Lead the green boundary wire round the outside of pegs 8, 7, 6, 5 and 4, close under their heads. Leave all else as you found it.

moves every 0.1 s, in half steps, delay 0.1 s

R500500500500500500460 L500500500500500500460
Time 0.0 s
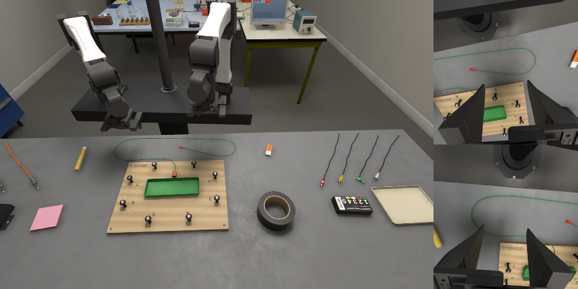C546 R413644413501600500600499498075 L492627413501600499600499497075

R496502499500488500460 L496504499500494500460
R491504497500472500460 L492510497500484500471
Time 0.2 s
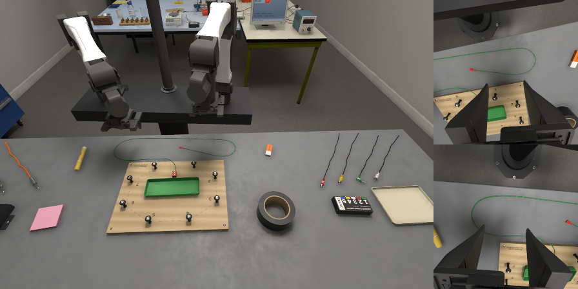C546 R413644413501600500600499498051 L492627413501600499600499497040

R480508496501442498480 L485518493500470500500
R470514494501408498500 L478530489499452502500
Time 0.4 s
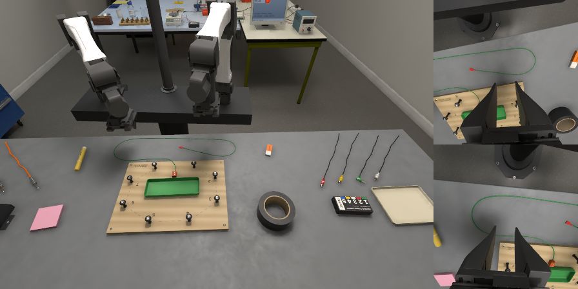C546 R412644413501600500600499501031 L492627413501600499600499498033

R461520491501380496500 L472542484501436503500
R455524489501360496500 L466552482501426503500
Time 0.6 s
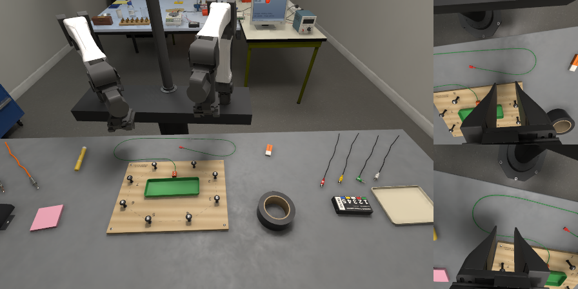C546 R411644413501600500599499516031 L491627412501600498600499506033

R451530490503348497500 L460558480503418503500
R450534492505340497500 L457558477501416503500
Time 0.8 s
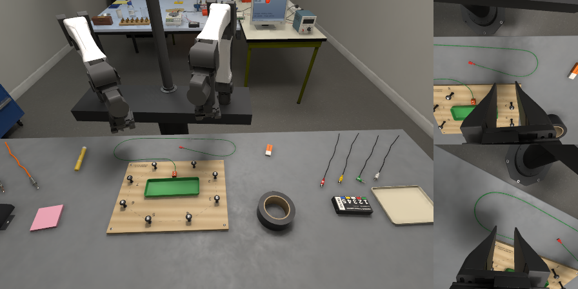C546 R408645412502600500591498542031 L489630412501600499598500519033

R450532492506336496500 L456558475501412504500
R451528488504334495500 L456556475499412504500
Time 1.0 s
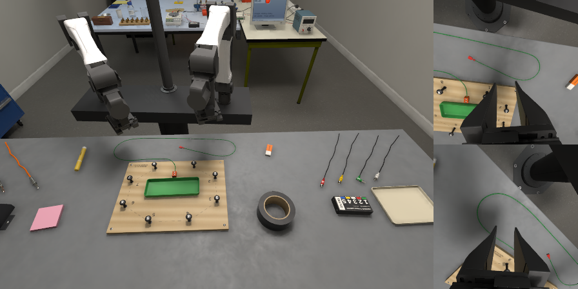C546 R404648413501600503569498573031 L487634410501600500592499539033

R454524487503332492500 L454556474499412504500
R457518484501332490500 L453558476501412504500
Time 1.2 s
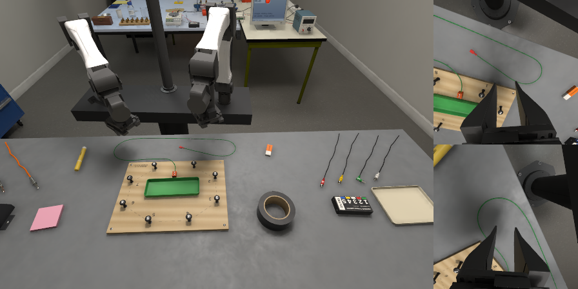C546 R400651413499600506542495590031 L485637409500600499584500554033

R463512479498332487500 L451558475501412504500
R464512475499332485500 L451558475501412504500
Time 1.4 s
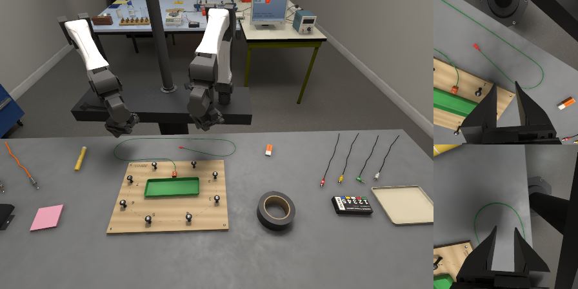C546 R396652413498600507511493599031 L482640408500600499574500568033

R466522474499334485500 L453570476501414504500
R468536475500338487500 L455588477499416504500
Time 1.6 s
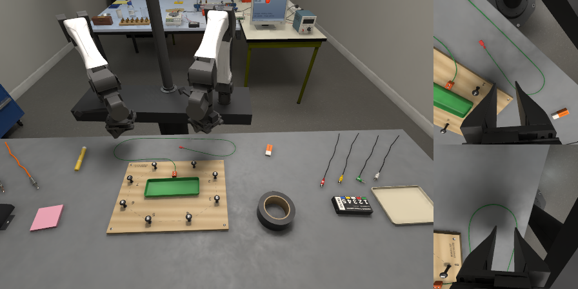C546 R394653412498600507486493599031 L480642407500600499564500577033

R475548475499358489500 L461604479499424504500
R485556476497382491500 L468616481499438504500
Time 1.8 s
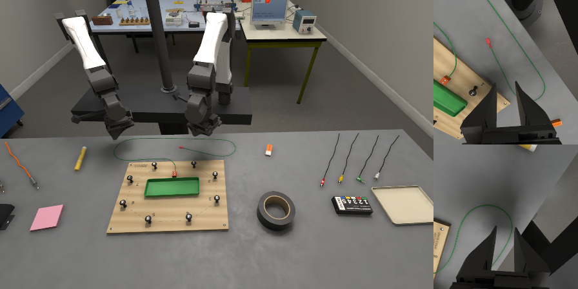C546 R391655412498600508456492590031 L478646407500600499551500586033

R497554478495410490500 L477610482499452504500
R505546478492436491500 L481594481496466505500
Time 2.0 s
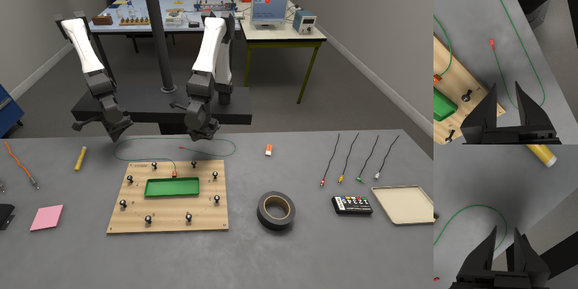C546 R389660412497599510435490576031 L477654407500600501539499592033

R508536477 L483574482
R507530479492472493500 L484558484
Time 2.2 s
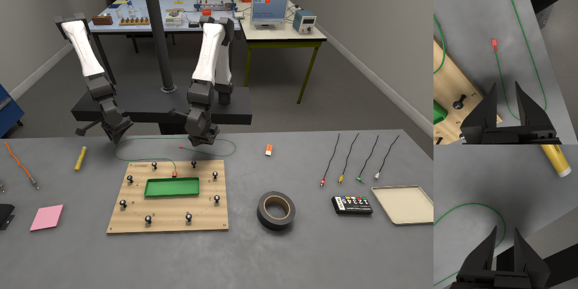C546 R389663411497600509424493564031 L476661406500600501531499595033

R503530484 L485548487494490504500
R499532489496488499500 L488544492
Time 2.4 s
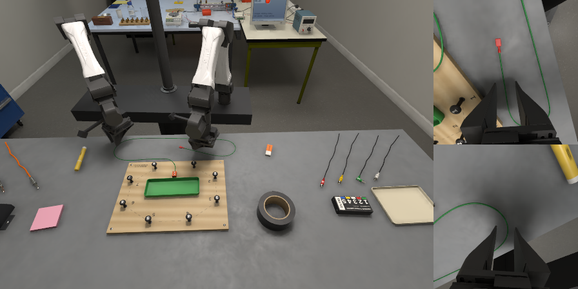C546 R390664410499600506421495561031 L476664405500600499529501596033

R497536495 L491544497
R496538499 L491544501
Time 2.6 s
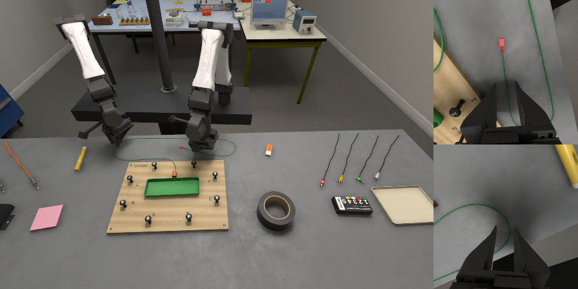C546 R390665409499600505420496559031 L476666404499600498528502596033

R496540501 L491544503
R496540501 L492544504
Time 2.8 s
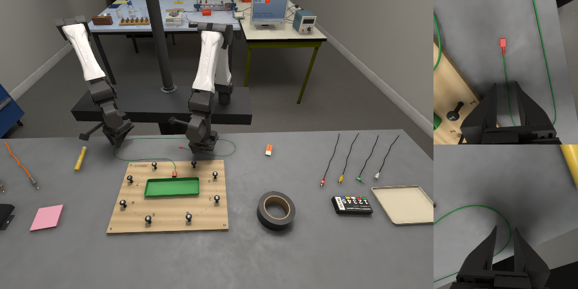C546 R390667409499600505419496559031 L476667404499600498527502596033

R496534501 L492538504
L492534504
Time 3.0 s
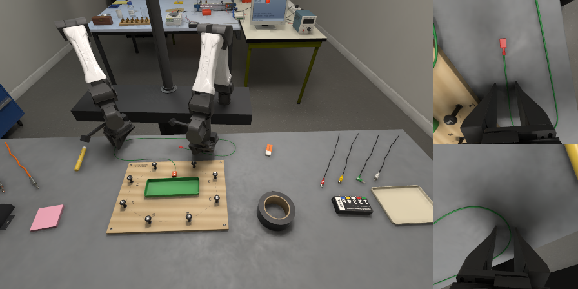C546 R390669409499600506419496559031 L476669404499600498527502596033

hold
hold
R496522501501498503469 L492534504501500503467
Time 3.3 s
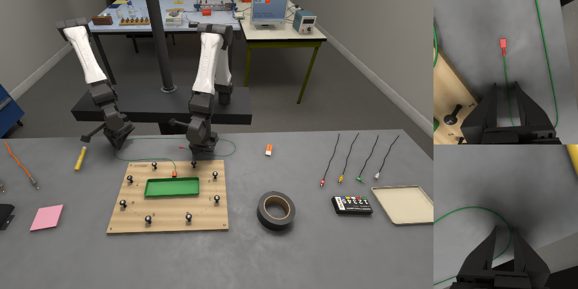C546 R390669409499600505419496559031 L476669404499600498527502596033

hold
R493522502501498503500
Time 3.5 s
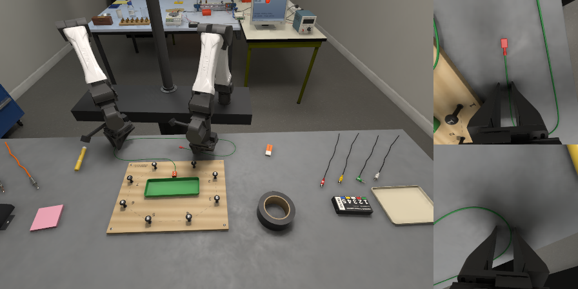C546 R391669408501600504419498558008 L475669403499600497527503596001

R486522510
R486518510 L496528507
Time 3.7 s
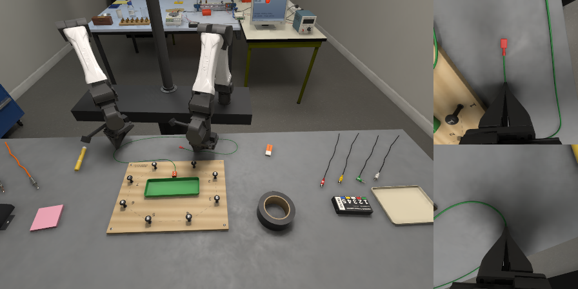C546 R391669408501600503419499558000 L475669403499600497527503596000

R489500509504504506500 L503504505502508501500
R492478506503510505500 L513470504502518501500
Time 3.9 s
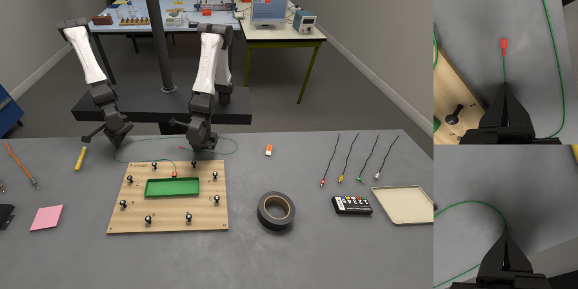C546 R391669408501600503419499558000 L475669403499600497527503596000

R496446501501518504500 L535424501502534501500
R501414496497528503500 L561374499501550498500
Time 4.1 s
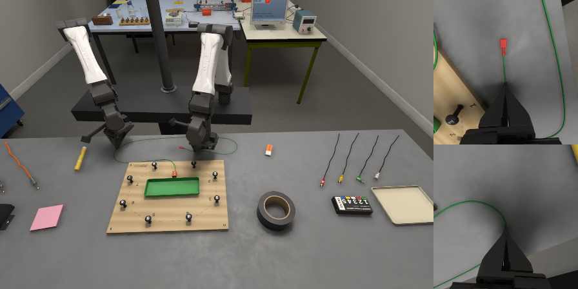C546 R391669408501600504419498559000 L476668403499600497529503596000

R509392486495538503500 L593334493496562499500
R516380476491542501500 L620308487492572499500
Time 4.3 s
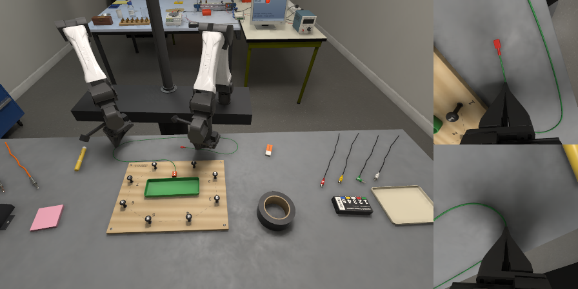C546 R391664408500600505423496564000 L480661402499600498539502592000

R516384476493546502500 L639310502492580497500
R514396484497548503500 L653324521500588494500
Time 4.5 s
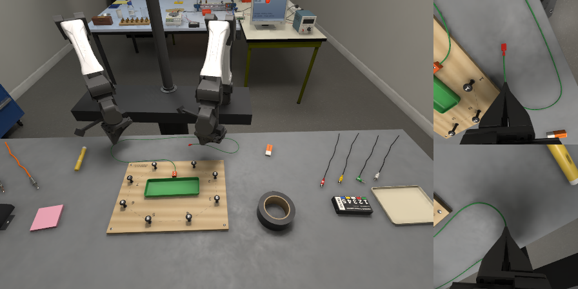C546 R393656405501600501428500570000 L488647398498600491549508587000

R507406492503550505500 L661340537506592489500
R504414493504550506500 L664346540505594485500
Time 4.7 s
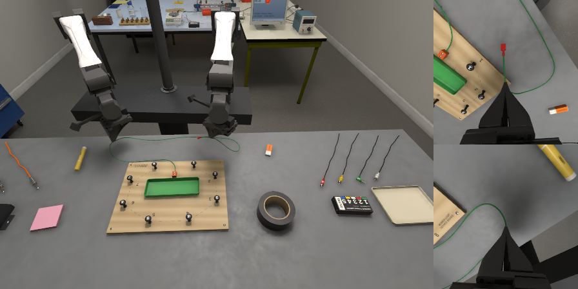C546 R395650403502600500435501576000 L499637397500600490562508578000

R504424493504548506500 L670350535503592478500
R503436491506548506500 L676356533497590470500
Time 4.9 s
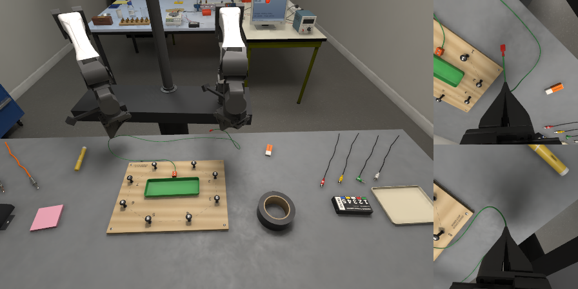C546 R396645402503600499441502581000 L507630398501599490571507570000

R501452490508548507500 L684364530497588459500
R499462489508548507500 L692372526495584452500
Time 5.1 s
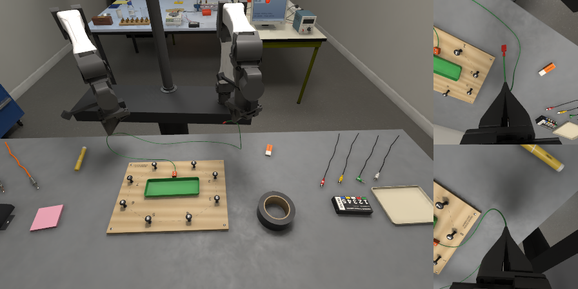C546 R397640400503600498449503586000 L518620398504599486582505557000

R501464485506548506500 L697378523492582447500
R502462482504546506500 L699380518491580444500
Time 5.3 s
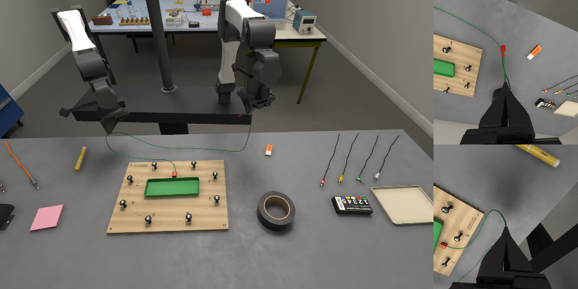C546 R398637398503600499459502591000 L533610398513597480591496541000

R503462480504548506500 L700384514490580442500
R501462466501550503500 L696386500491580440500
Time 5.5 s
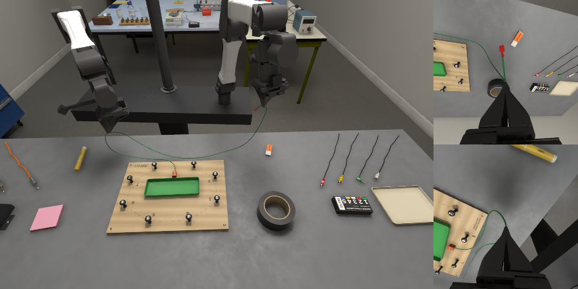C546 R399634396503600499467502594000 L545602399521594473595487529000

R498464436494560498500 L683390468489584437500
R492468396484570492500 L664400430490586435500
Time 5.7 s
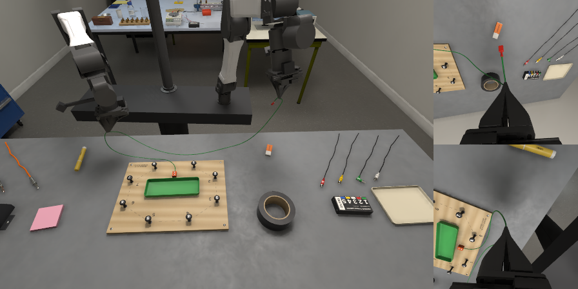C546 R400631393504600498476503597000 L557594400528590467596476516000

R490474353472580484500 L632418384490586435500
R487488318463584479500 L600438346489582437500
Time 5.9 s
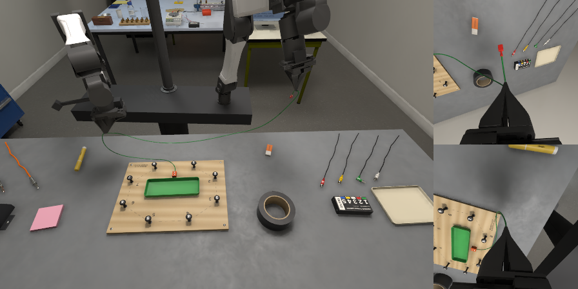C546 R400628386506599492490508599000 L567588396534585460593464502000

R485520303458584475500 L566452320485576442500
R487554298454582472500 L542460305482566446500
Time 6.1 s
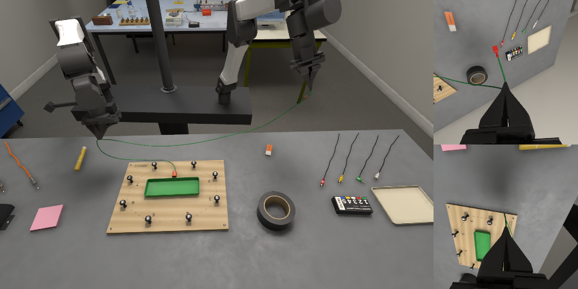C546 R400627377509599485503515599000 L572585389536581454589455491000

R497592301456576468500 L520464294475560449500
R510618305454570466500 L509466288470554450500
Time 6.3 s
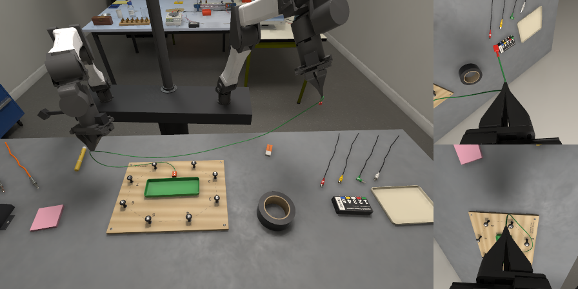C546 R398629365511596475520523595000 L575584378538576447582446481000

R537630306451564458500 L525470287465546448500
R563624306446558453500 L544476287459538446500
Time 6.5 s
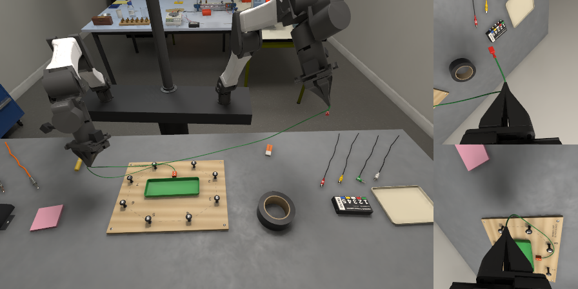C546 R398640352512593465538528588000 L575582363537569438572436473000

R579606320445552450500 L560482294457530446500
R589580336447544451500 L565488311458524448500
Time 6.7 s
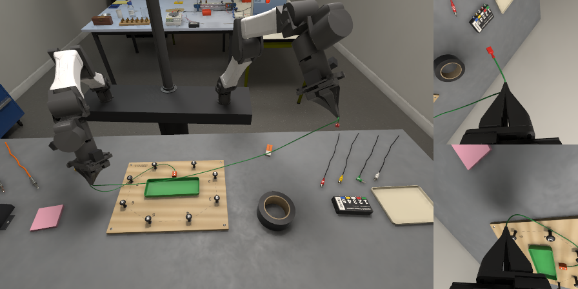C546 R401648344514590458547531583000 L576582354538562432566430473000

R586554362452536454500 L559494336463520454500
R580536387459528459500 L544494363469516460500
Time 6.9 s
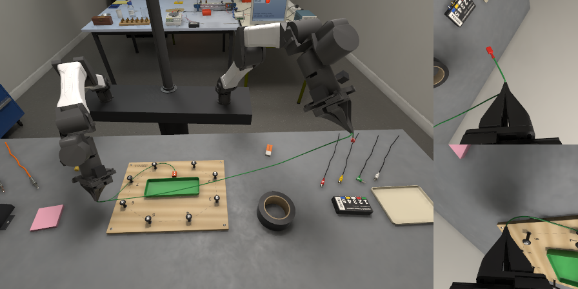C546 R407656333519582446559534573000 L582585340541552425556421476000

R574528411465522465500 L523496386475516468500
R567524432472518470500 L509498404481514475500
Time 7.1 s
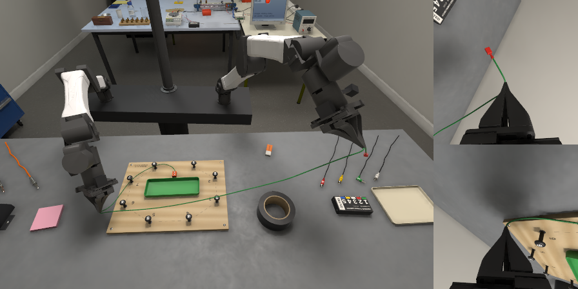C546 R410657328521578441564535568000 L584586334542547422552417477000

R552522450 L499500428
hold
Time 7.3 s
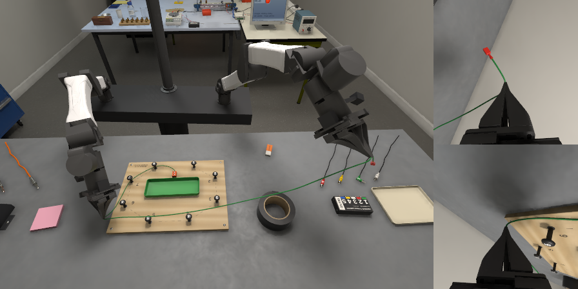C546 R414658324524573436568534565000 L585586329542542419547414480000

R521512475491508491500 L494508466
hold
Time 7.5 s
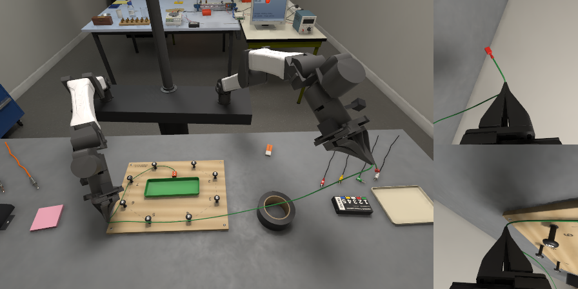C546 R417660322526570434570533563000 L585588326542541419545413480000

hold
hold
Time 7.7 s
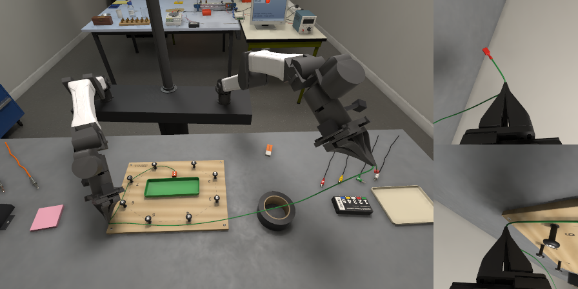C546 R417659322526570433571533562000 L585586325542539418544412481000

hold
hold
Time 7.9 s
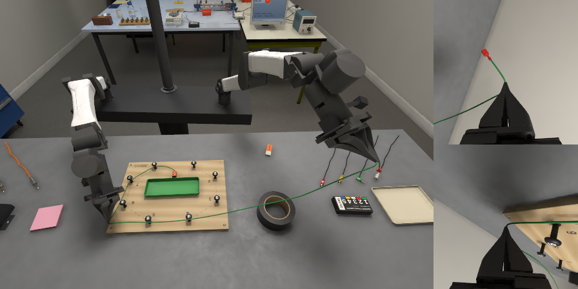C546 R417659322526569433571533562000 L585585325542537417543412482000

hold
hold
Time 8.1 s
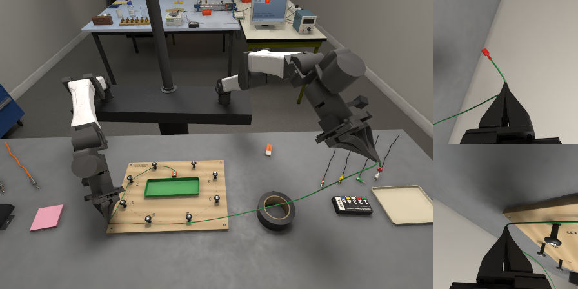C546 R417659322526569433572533562000 L585585325542537417543412482000

hold
hold
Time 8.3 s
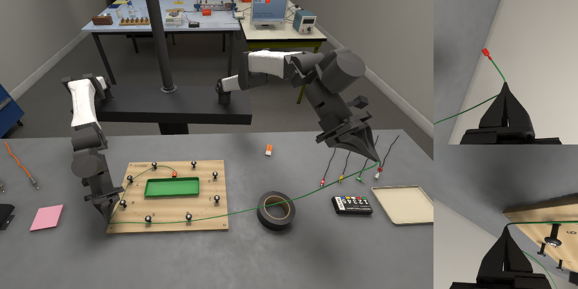C546 R417659322526569433572533562000 L585585325542537417543412482000

hold
hold
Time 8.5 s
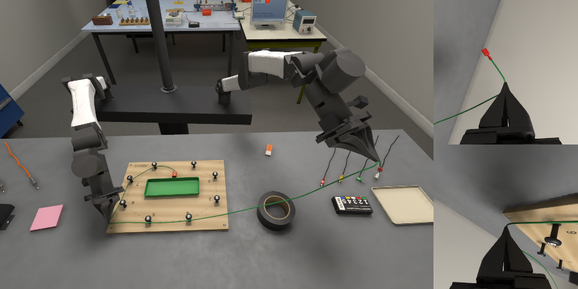C546 R417659322526569433572533562000 L585585325542537417543412482000

hold
hold
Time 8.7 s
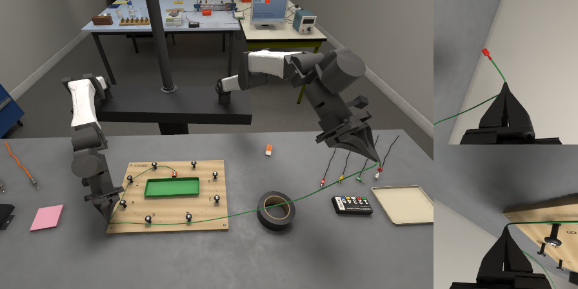C546 R417659322526569433572533562000 L585585325542537417543412482000

hold
hold
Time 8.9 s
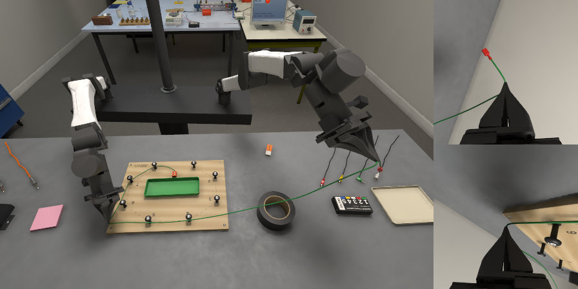C546 R417659322526569433572533562000 L585585325542537417543412482000

hold
hold
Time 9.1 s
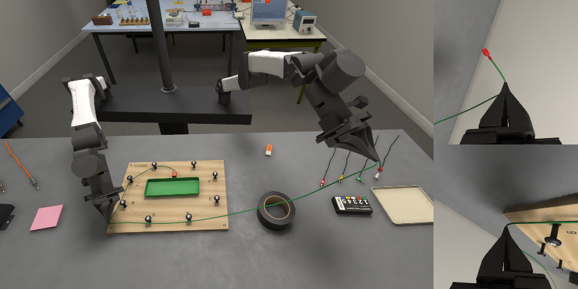C546 R417659322526569433572533562000 L585585325542537417543412482000

hold
hold
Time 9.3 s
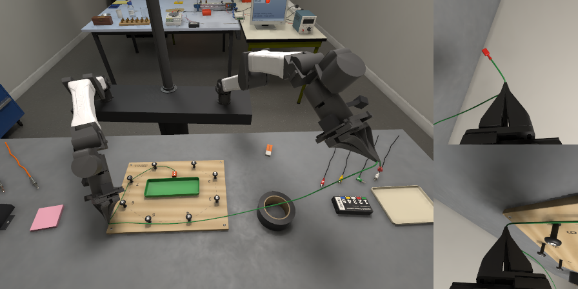C546 R417659322526569433572533562000 L585585325542537417543412482000

hold
hold
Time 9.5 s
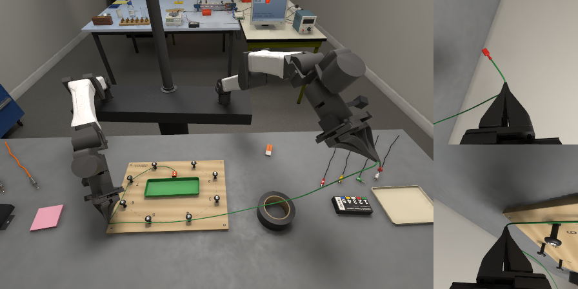C546 R417659322526569433572533562000 L585585325542537417543412482000

R513512485492502497500 L496518486503504497500
R527514482489500496500 L497524482
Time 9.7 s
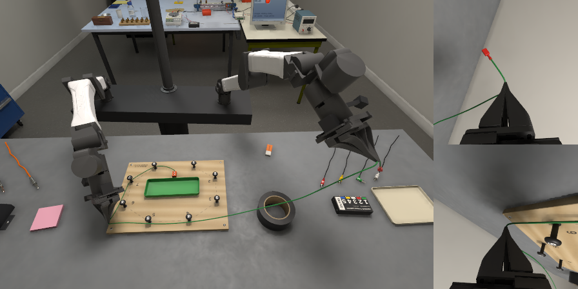C546 R417659322526569433572533562000 L585585325542537417543412482000

R549518478483496494500 L501534484506506494500
R571524477478488497500 L509544492514506490500
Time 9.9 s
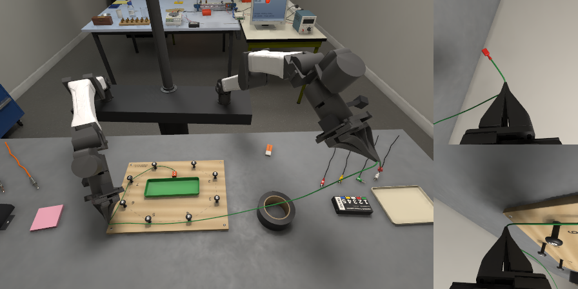C546 R418659321527568432572533561000 L585585325542538417543412481000

R585530484475478506500 L524548523527506488500
R591532492473466518500 L537538567540506486500
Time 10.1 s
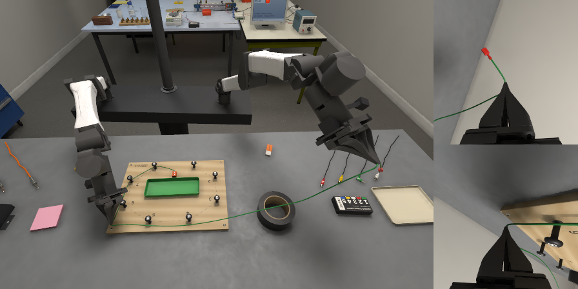C546 R421660321528566431571534562000 L586589324542540418542412478000

R581530497473458531500 L547506617551506485500
R568524499472454539500 L554476661559506486500
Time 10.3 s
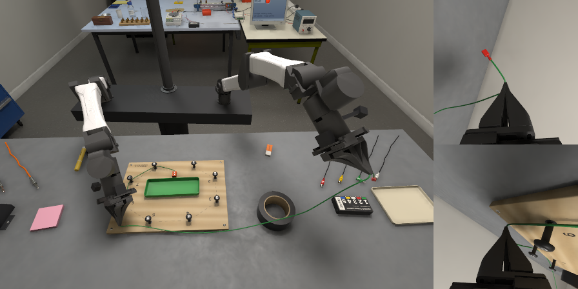C546 R427663321531564430566538565000 L587598325541548422541414469000

R554518503475452544500 L551456696565508488500
R545512504477454545500 L534466716572512492500
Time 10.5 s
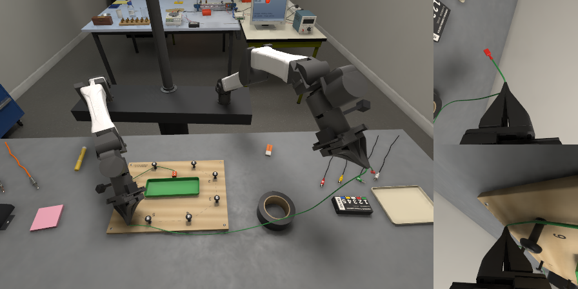C546 R432664323533564431556545569000 L591598333542555428539417459000

R544508508480458540500 L510490723578518501500
R548506514485464531500 L489512722582524506500
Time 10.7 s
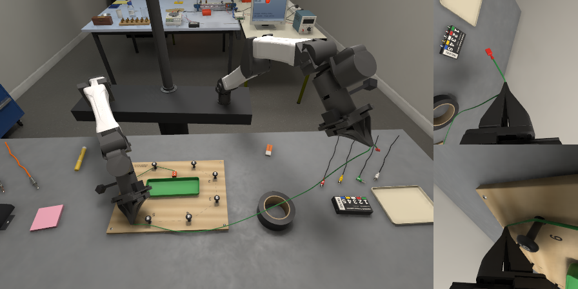C546 R434665323533565431546552572000 L596593346544562435537422450000

R556504523492472518500 L482522719582526513500
R561502527496482505500 L483528716577524517500
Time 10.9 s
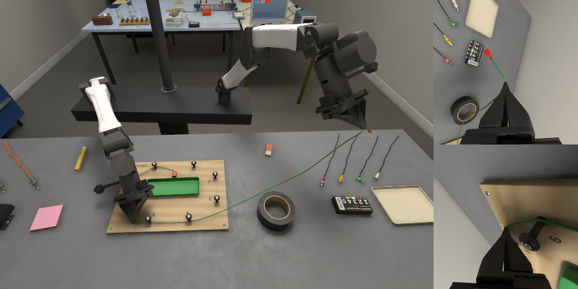C546 R435665324532566432537557573000 L596593360542572445535431437000

R556500523 L489526709565516520500
R552500520500490494500 L496522701552506520500
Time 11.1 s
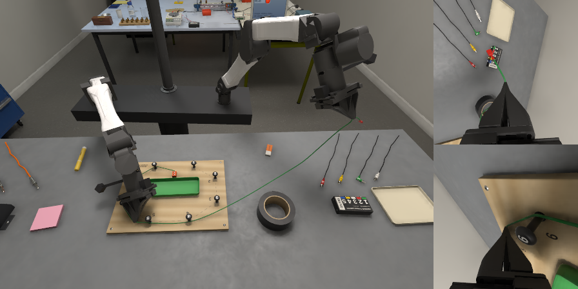C546 R436665325532567432533559574000 L596594372538581455534442426000

L499512681539500517500
L499504656529496514500
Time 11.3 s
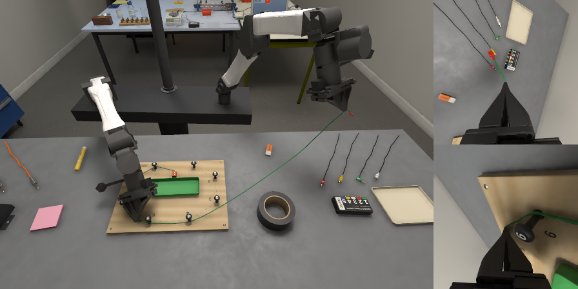C546 R437665326531567432533559574000 L597597388534588467537455419000

L497500611518496510500
L496496570
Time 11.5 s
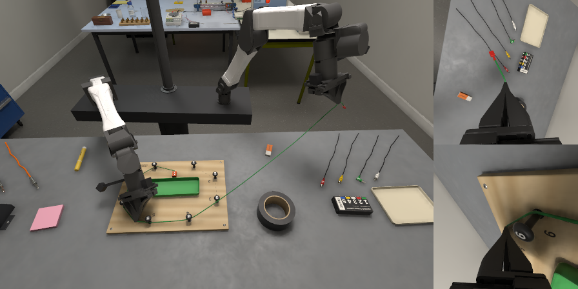C546 R437665326531567432533559574000 L597598397531591472540461417000

hold
hold
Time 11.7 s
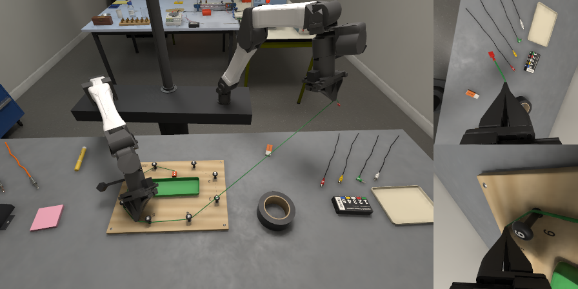C546 R437665326531567432533559574000 L596598399529592474541464416000

hold
hold
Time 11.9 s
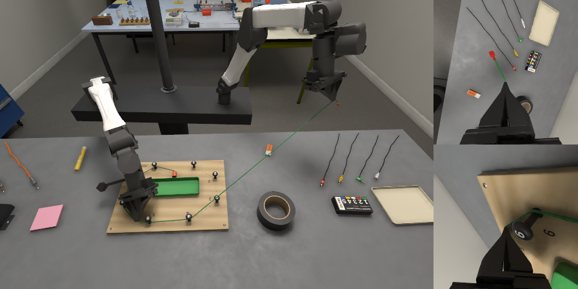C546 R437665326531567432533559574000 L596599400528592474540464416000

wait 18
L504484520
hold
hold
hold
hold
hold
hold
hold
hold
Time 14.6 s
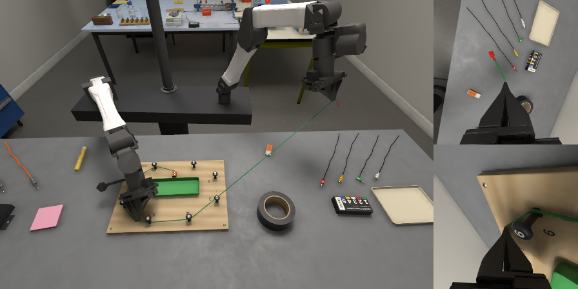C546 R437665326531567432533559574000 L596599400528592474540464416000

hold
hold
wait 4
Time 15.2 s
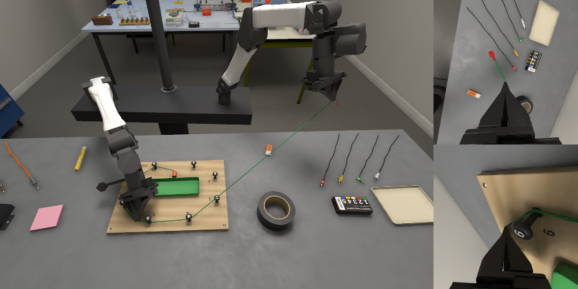C546 R437665326531567432533559574000 L596599400528592474540464416000

hold
hold
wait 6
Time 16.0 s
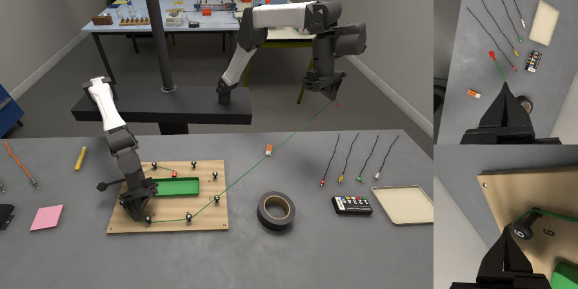C546 R437665326531567432533559574000 L596599400528592474540464416000

hold
hold
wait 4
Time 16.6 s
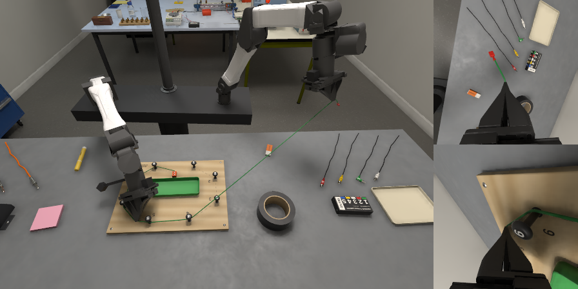C546 R437665326531567432533559574000 L596599400528592474540464416000

hold
hold
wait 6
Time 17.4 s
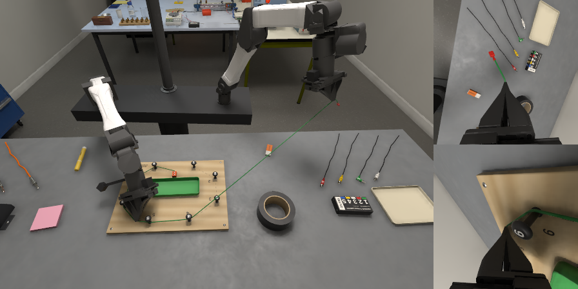C546 R437665326531567432533559574000 L596599400528592474540464416000

hold
hold
hold
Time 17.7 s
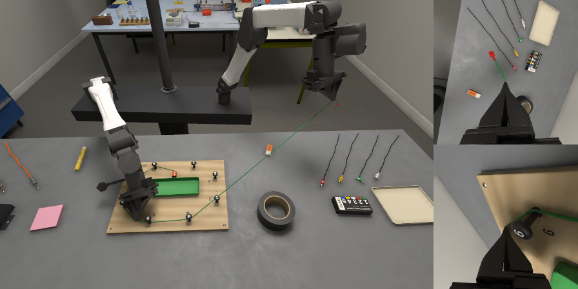C546 R437665326531567433533559574000 L596599400528592474540464416000

hold
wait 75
R527498521506490496518
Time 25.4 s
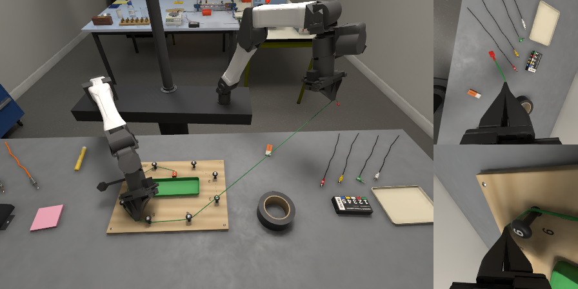C546 R437665326531567433533559574000 L596599400528592474540464416000

R513492532512490502500 L504484520
R506480551520488504500 L501482536501498496500
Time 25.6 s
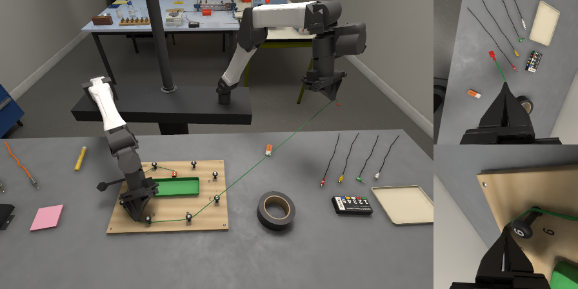C546 R437664325530566431533560573010 L596599400528592474540464416000

R500460570527488509500 L494480557503498497500
R494422587527486513500 L473476594505494497500
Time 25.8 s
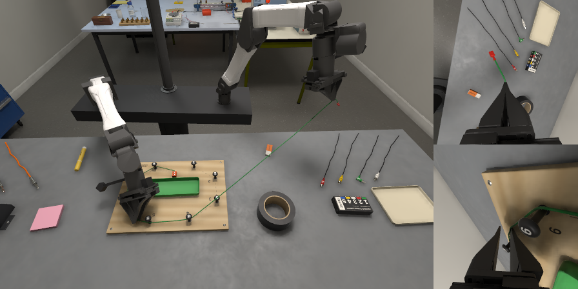C546 R437663325531566431533560573018 L596599400528592474541464416000

R490382594524482516500 L449470626505488497500
R490354594516476520500 L419466648501480498500
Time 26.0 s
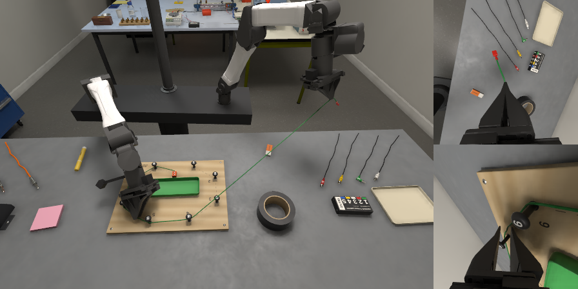C546 R437663329531571436530556577018 L595599404527593476541466416000

R492340592509468524500 L395462657495472496500
R495348591506462527500 L377466655487462494500
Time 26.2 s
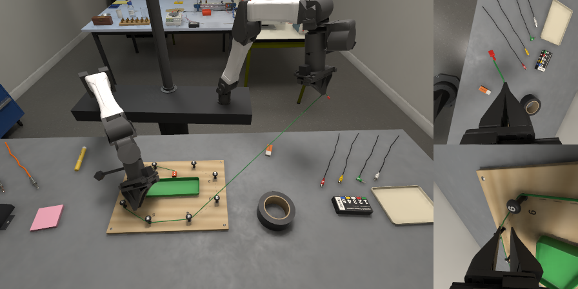C546 R436657335530575441526553581018 L590599412525594478543469415000

R495374597508456534500 L368480648485452493500
R494406601511452537500 L376520625493452502500
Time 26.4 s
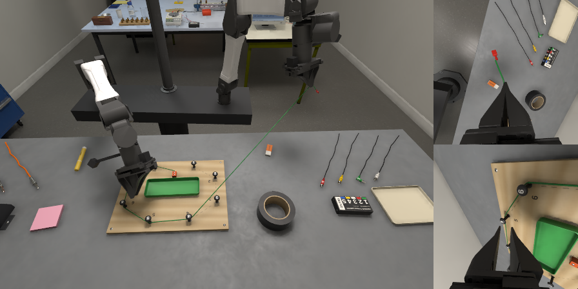C546 R436642340531575442517555582018 L579596423525594477548468418000

R491430602514452540500 L392562595506458513500
R488448599515454539500 L420612558521472526500
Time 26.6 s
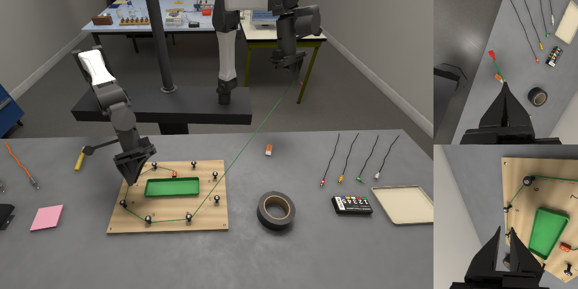C546 R437636344531577444510556582018 L571596430526594476553466422000

R487454589513458536500 L444658528535486539500
R487460570510466527500 L473688504537502542500
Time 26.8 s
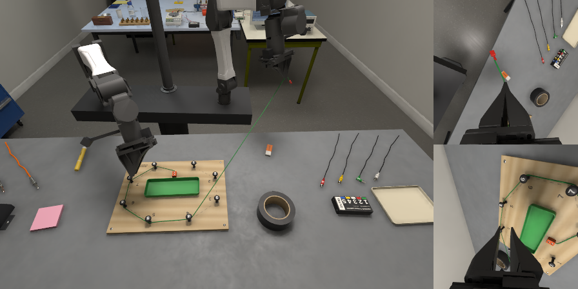C546 R437633349530581449498554584018 L564600436525595479560468426000

R490468549 L503698486530514535500
L537696464519524525500
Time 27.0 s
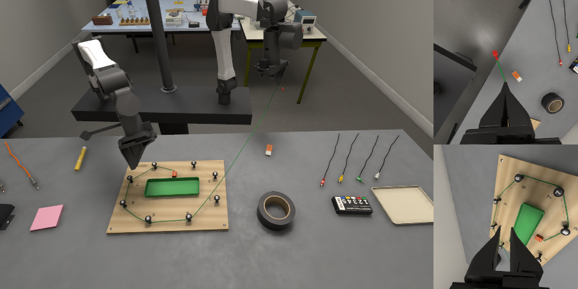C546 R436631354528584453488552585018 L561611438515598489564482425000

R492482523 L568684442508532515500
R496486518503492505500 L599666419500540506500
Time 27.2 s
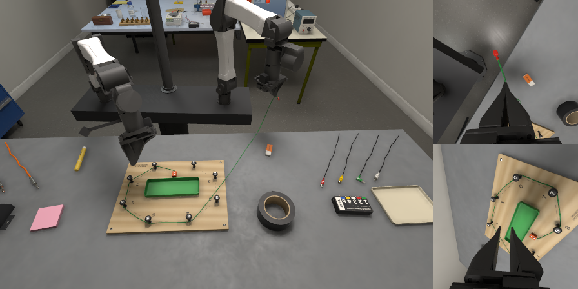C546 R436629356527585455483550585018 L560625438505600498563495423000

R497486516 L623652404494544500500
L626640399491544495500
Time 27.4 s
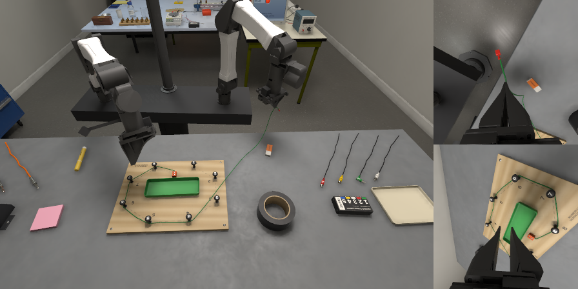C546 R435630356527586456481549585018 L565639434499600502557502418000

L620628405490540492500
L602602416487532489500
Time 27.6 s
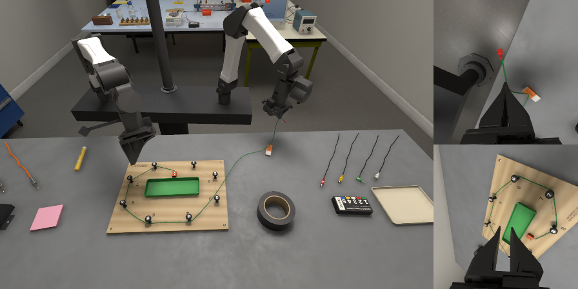C546 R435630357526586456480549585018 L572650430497600503550504414000

L580582432
L554564451
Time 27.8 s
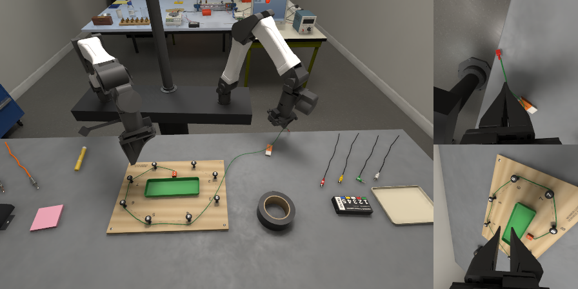C546 R435630357526586457480549585018 L578657425498600502544502410000

L537552466
L527544475
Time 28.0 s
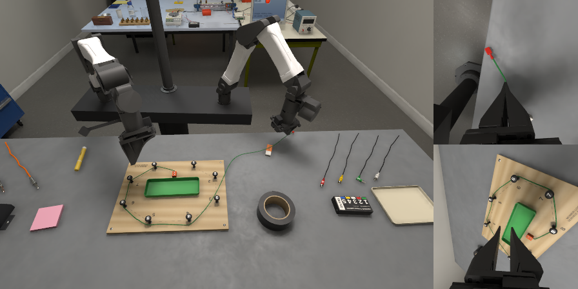C546 R435630357526586457480549585018 L580661423500600501541501409000

L521540482
L515534486
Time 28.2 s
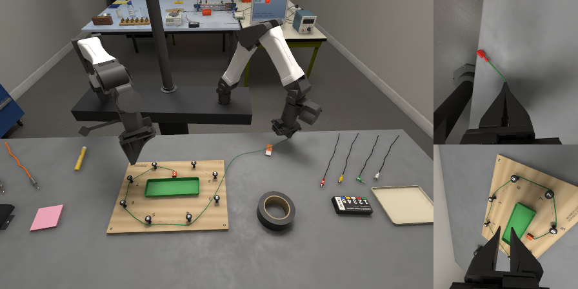C546 R435630357526586457480549585018 L582664421502600499540498408000

hold
hold
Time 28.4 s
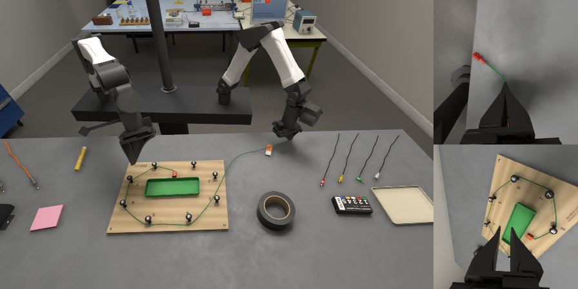C546 R435630357526586457480549585018 L583666420502600498540497408000

L503516499
hold
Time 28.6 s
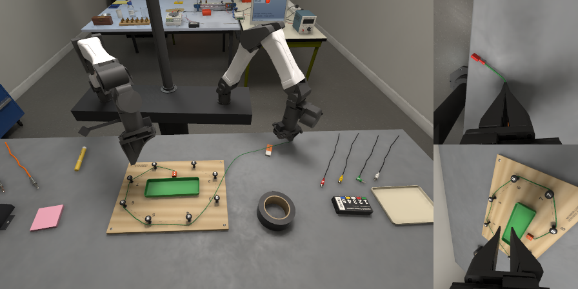C546 R435630357526586457480549585018 L583666419503600498540497408000

hold
hold
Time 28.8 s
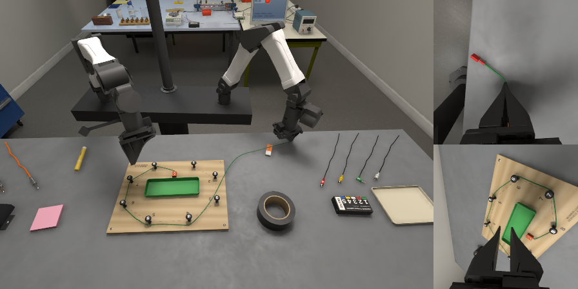C546 R435630357526586457480549585018 L584666419503600497540496408000

hold
L510514514499496504500
L522514524499492504500
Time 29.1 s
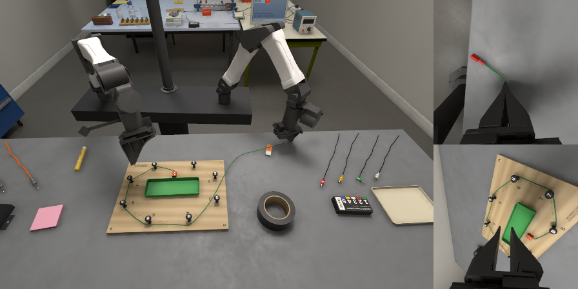C546 R435630357526586457480549585018 L584666419503600497540496408000

L532516536499488504500
L539516542501484503500
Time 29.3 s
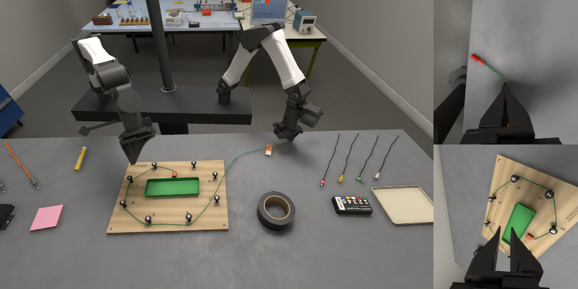C546 R435630357526586457480549585018 L585666420503600497541496409000

L533514534
hold
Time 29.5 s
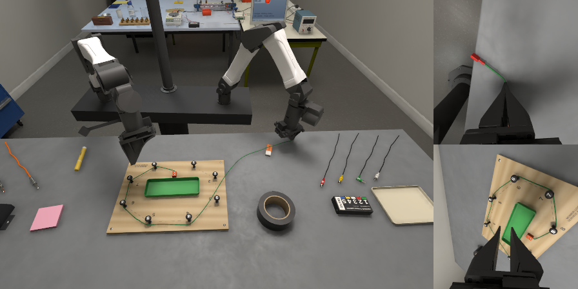C546 R435630357526586457480549585018 L587667424502600498545497411000

hold
hold
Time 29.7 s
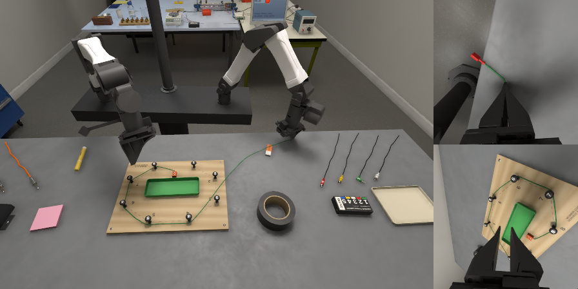C546 R435630357526586457480549585018 L588668425502600498547497412000

hold
hold
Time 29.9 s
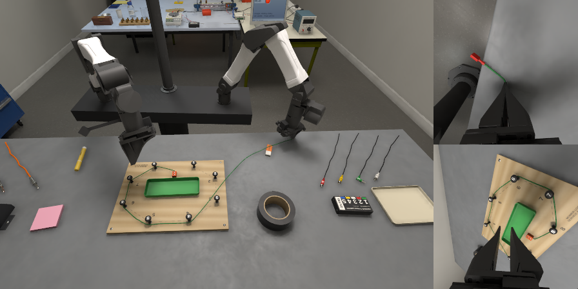C546 R435630357526586457480549585018 L588668425502600498547497412000

L511504497498500499524
hold
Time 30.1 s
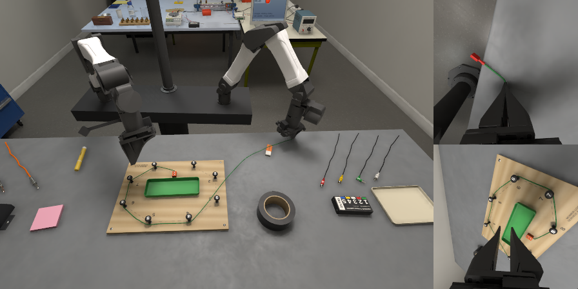C546 R435630357526586457480549585018 L588668425502600498547497412004

hold
hold
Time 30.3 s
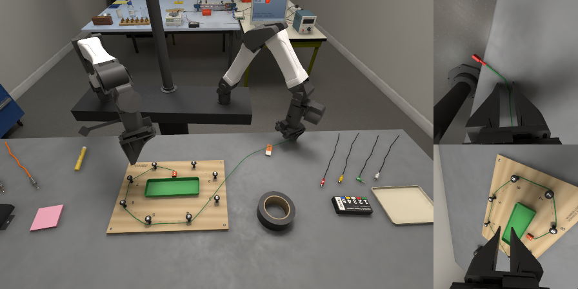C546 R435630357526586457480549585018 L588668425502600498547497412024

L511492497
L509472497
L504440495
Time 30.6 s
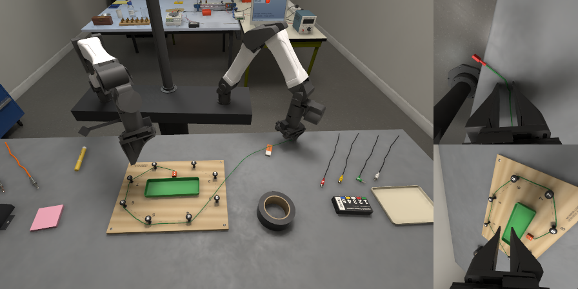C546 R435630357526586457480549585018 L588667425502600498547497412024

L497400491498496499500
L487364483498490499500
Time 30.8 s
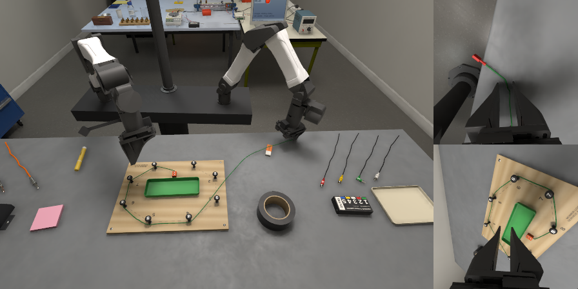C546 R435630357526586457480549585018 L588666425501600498547498412024

L472334476496482499500
L463332473496478499500
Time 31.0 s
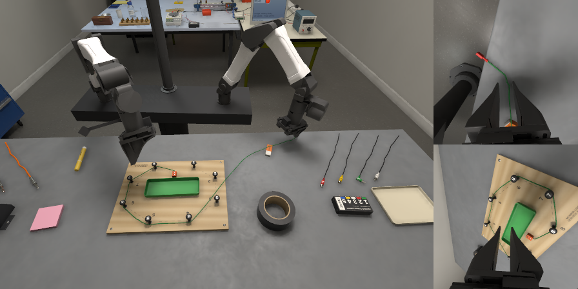C546 R435630357526586457480549585018 L588660424502600498548498412024

L451352477499476502500
L447392489
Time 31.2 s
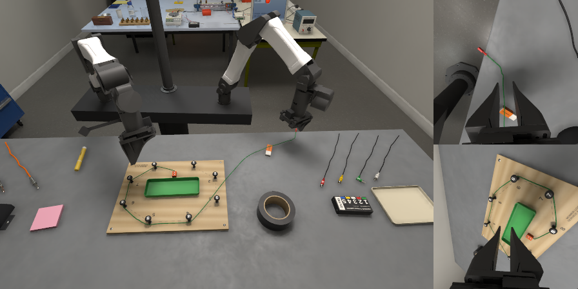C546 R435630357526586457480549585018 L588648421505600495551493414024

L454434504506482508500
hold
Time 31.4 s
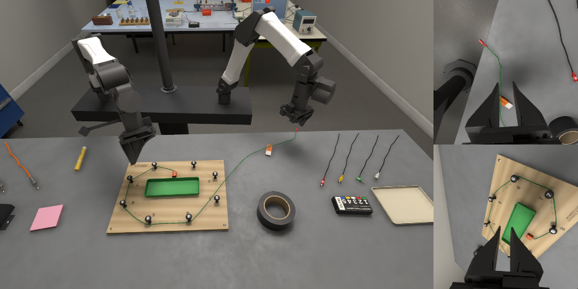C546 R435630357526586457480549585018 L584640419504600496554494416024

hold
hold
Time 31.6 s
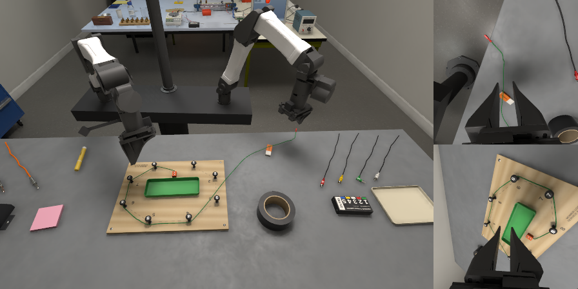C546 R435630357526586457480549585018 L583640420502600497556497417024

hold
L497478495
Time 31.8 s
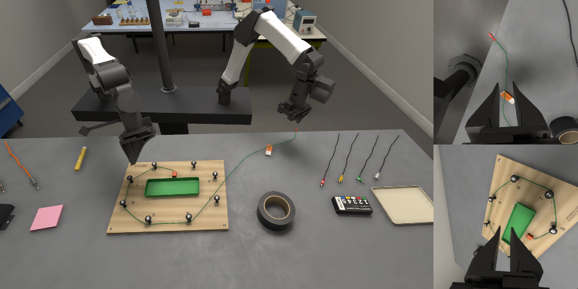C546 R435630357526586457480549585018 L582640421500600499557499418024

hold
hold
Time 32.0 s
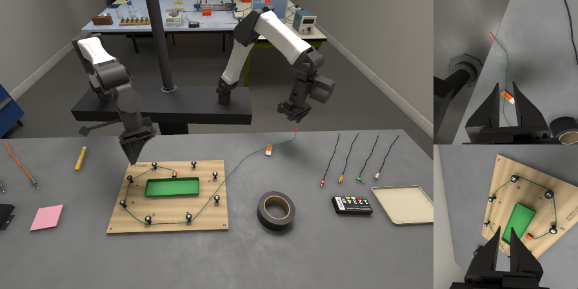C546 R435630357526586457480549585018 L581640421500600499558499418024

hold
hold
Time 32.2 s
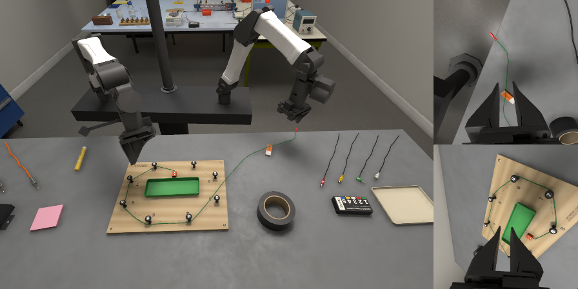C546 R435630357526586457480549585018 L581640421500600499558499418024

hold
hold
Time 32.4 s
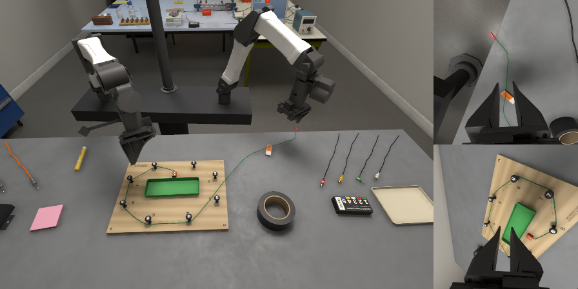C546 R435630357526586457480549585018 L581640422500600499558499418024

hold
hold
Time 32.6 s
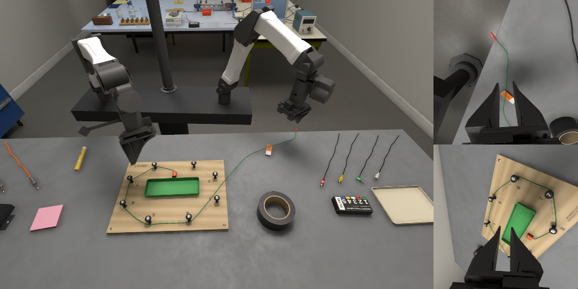C546 R435630357526586457480549585018 L581640422500600499558499418024

done
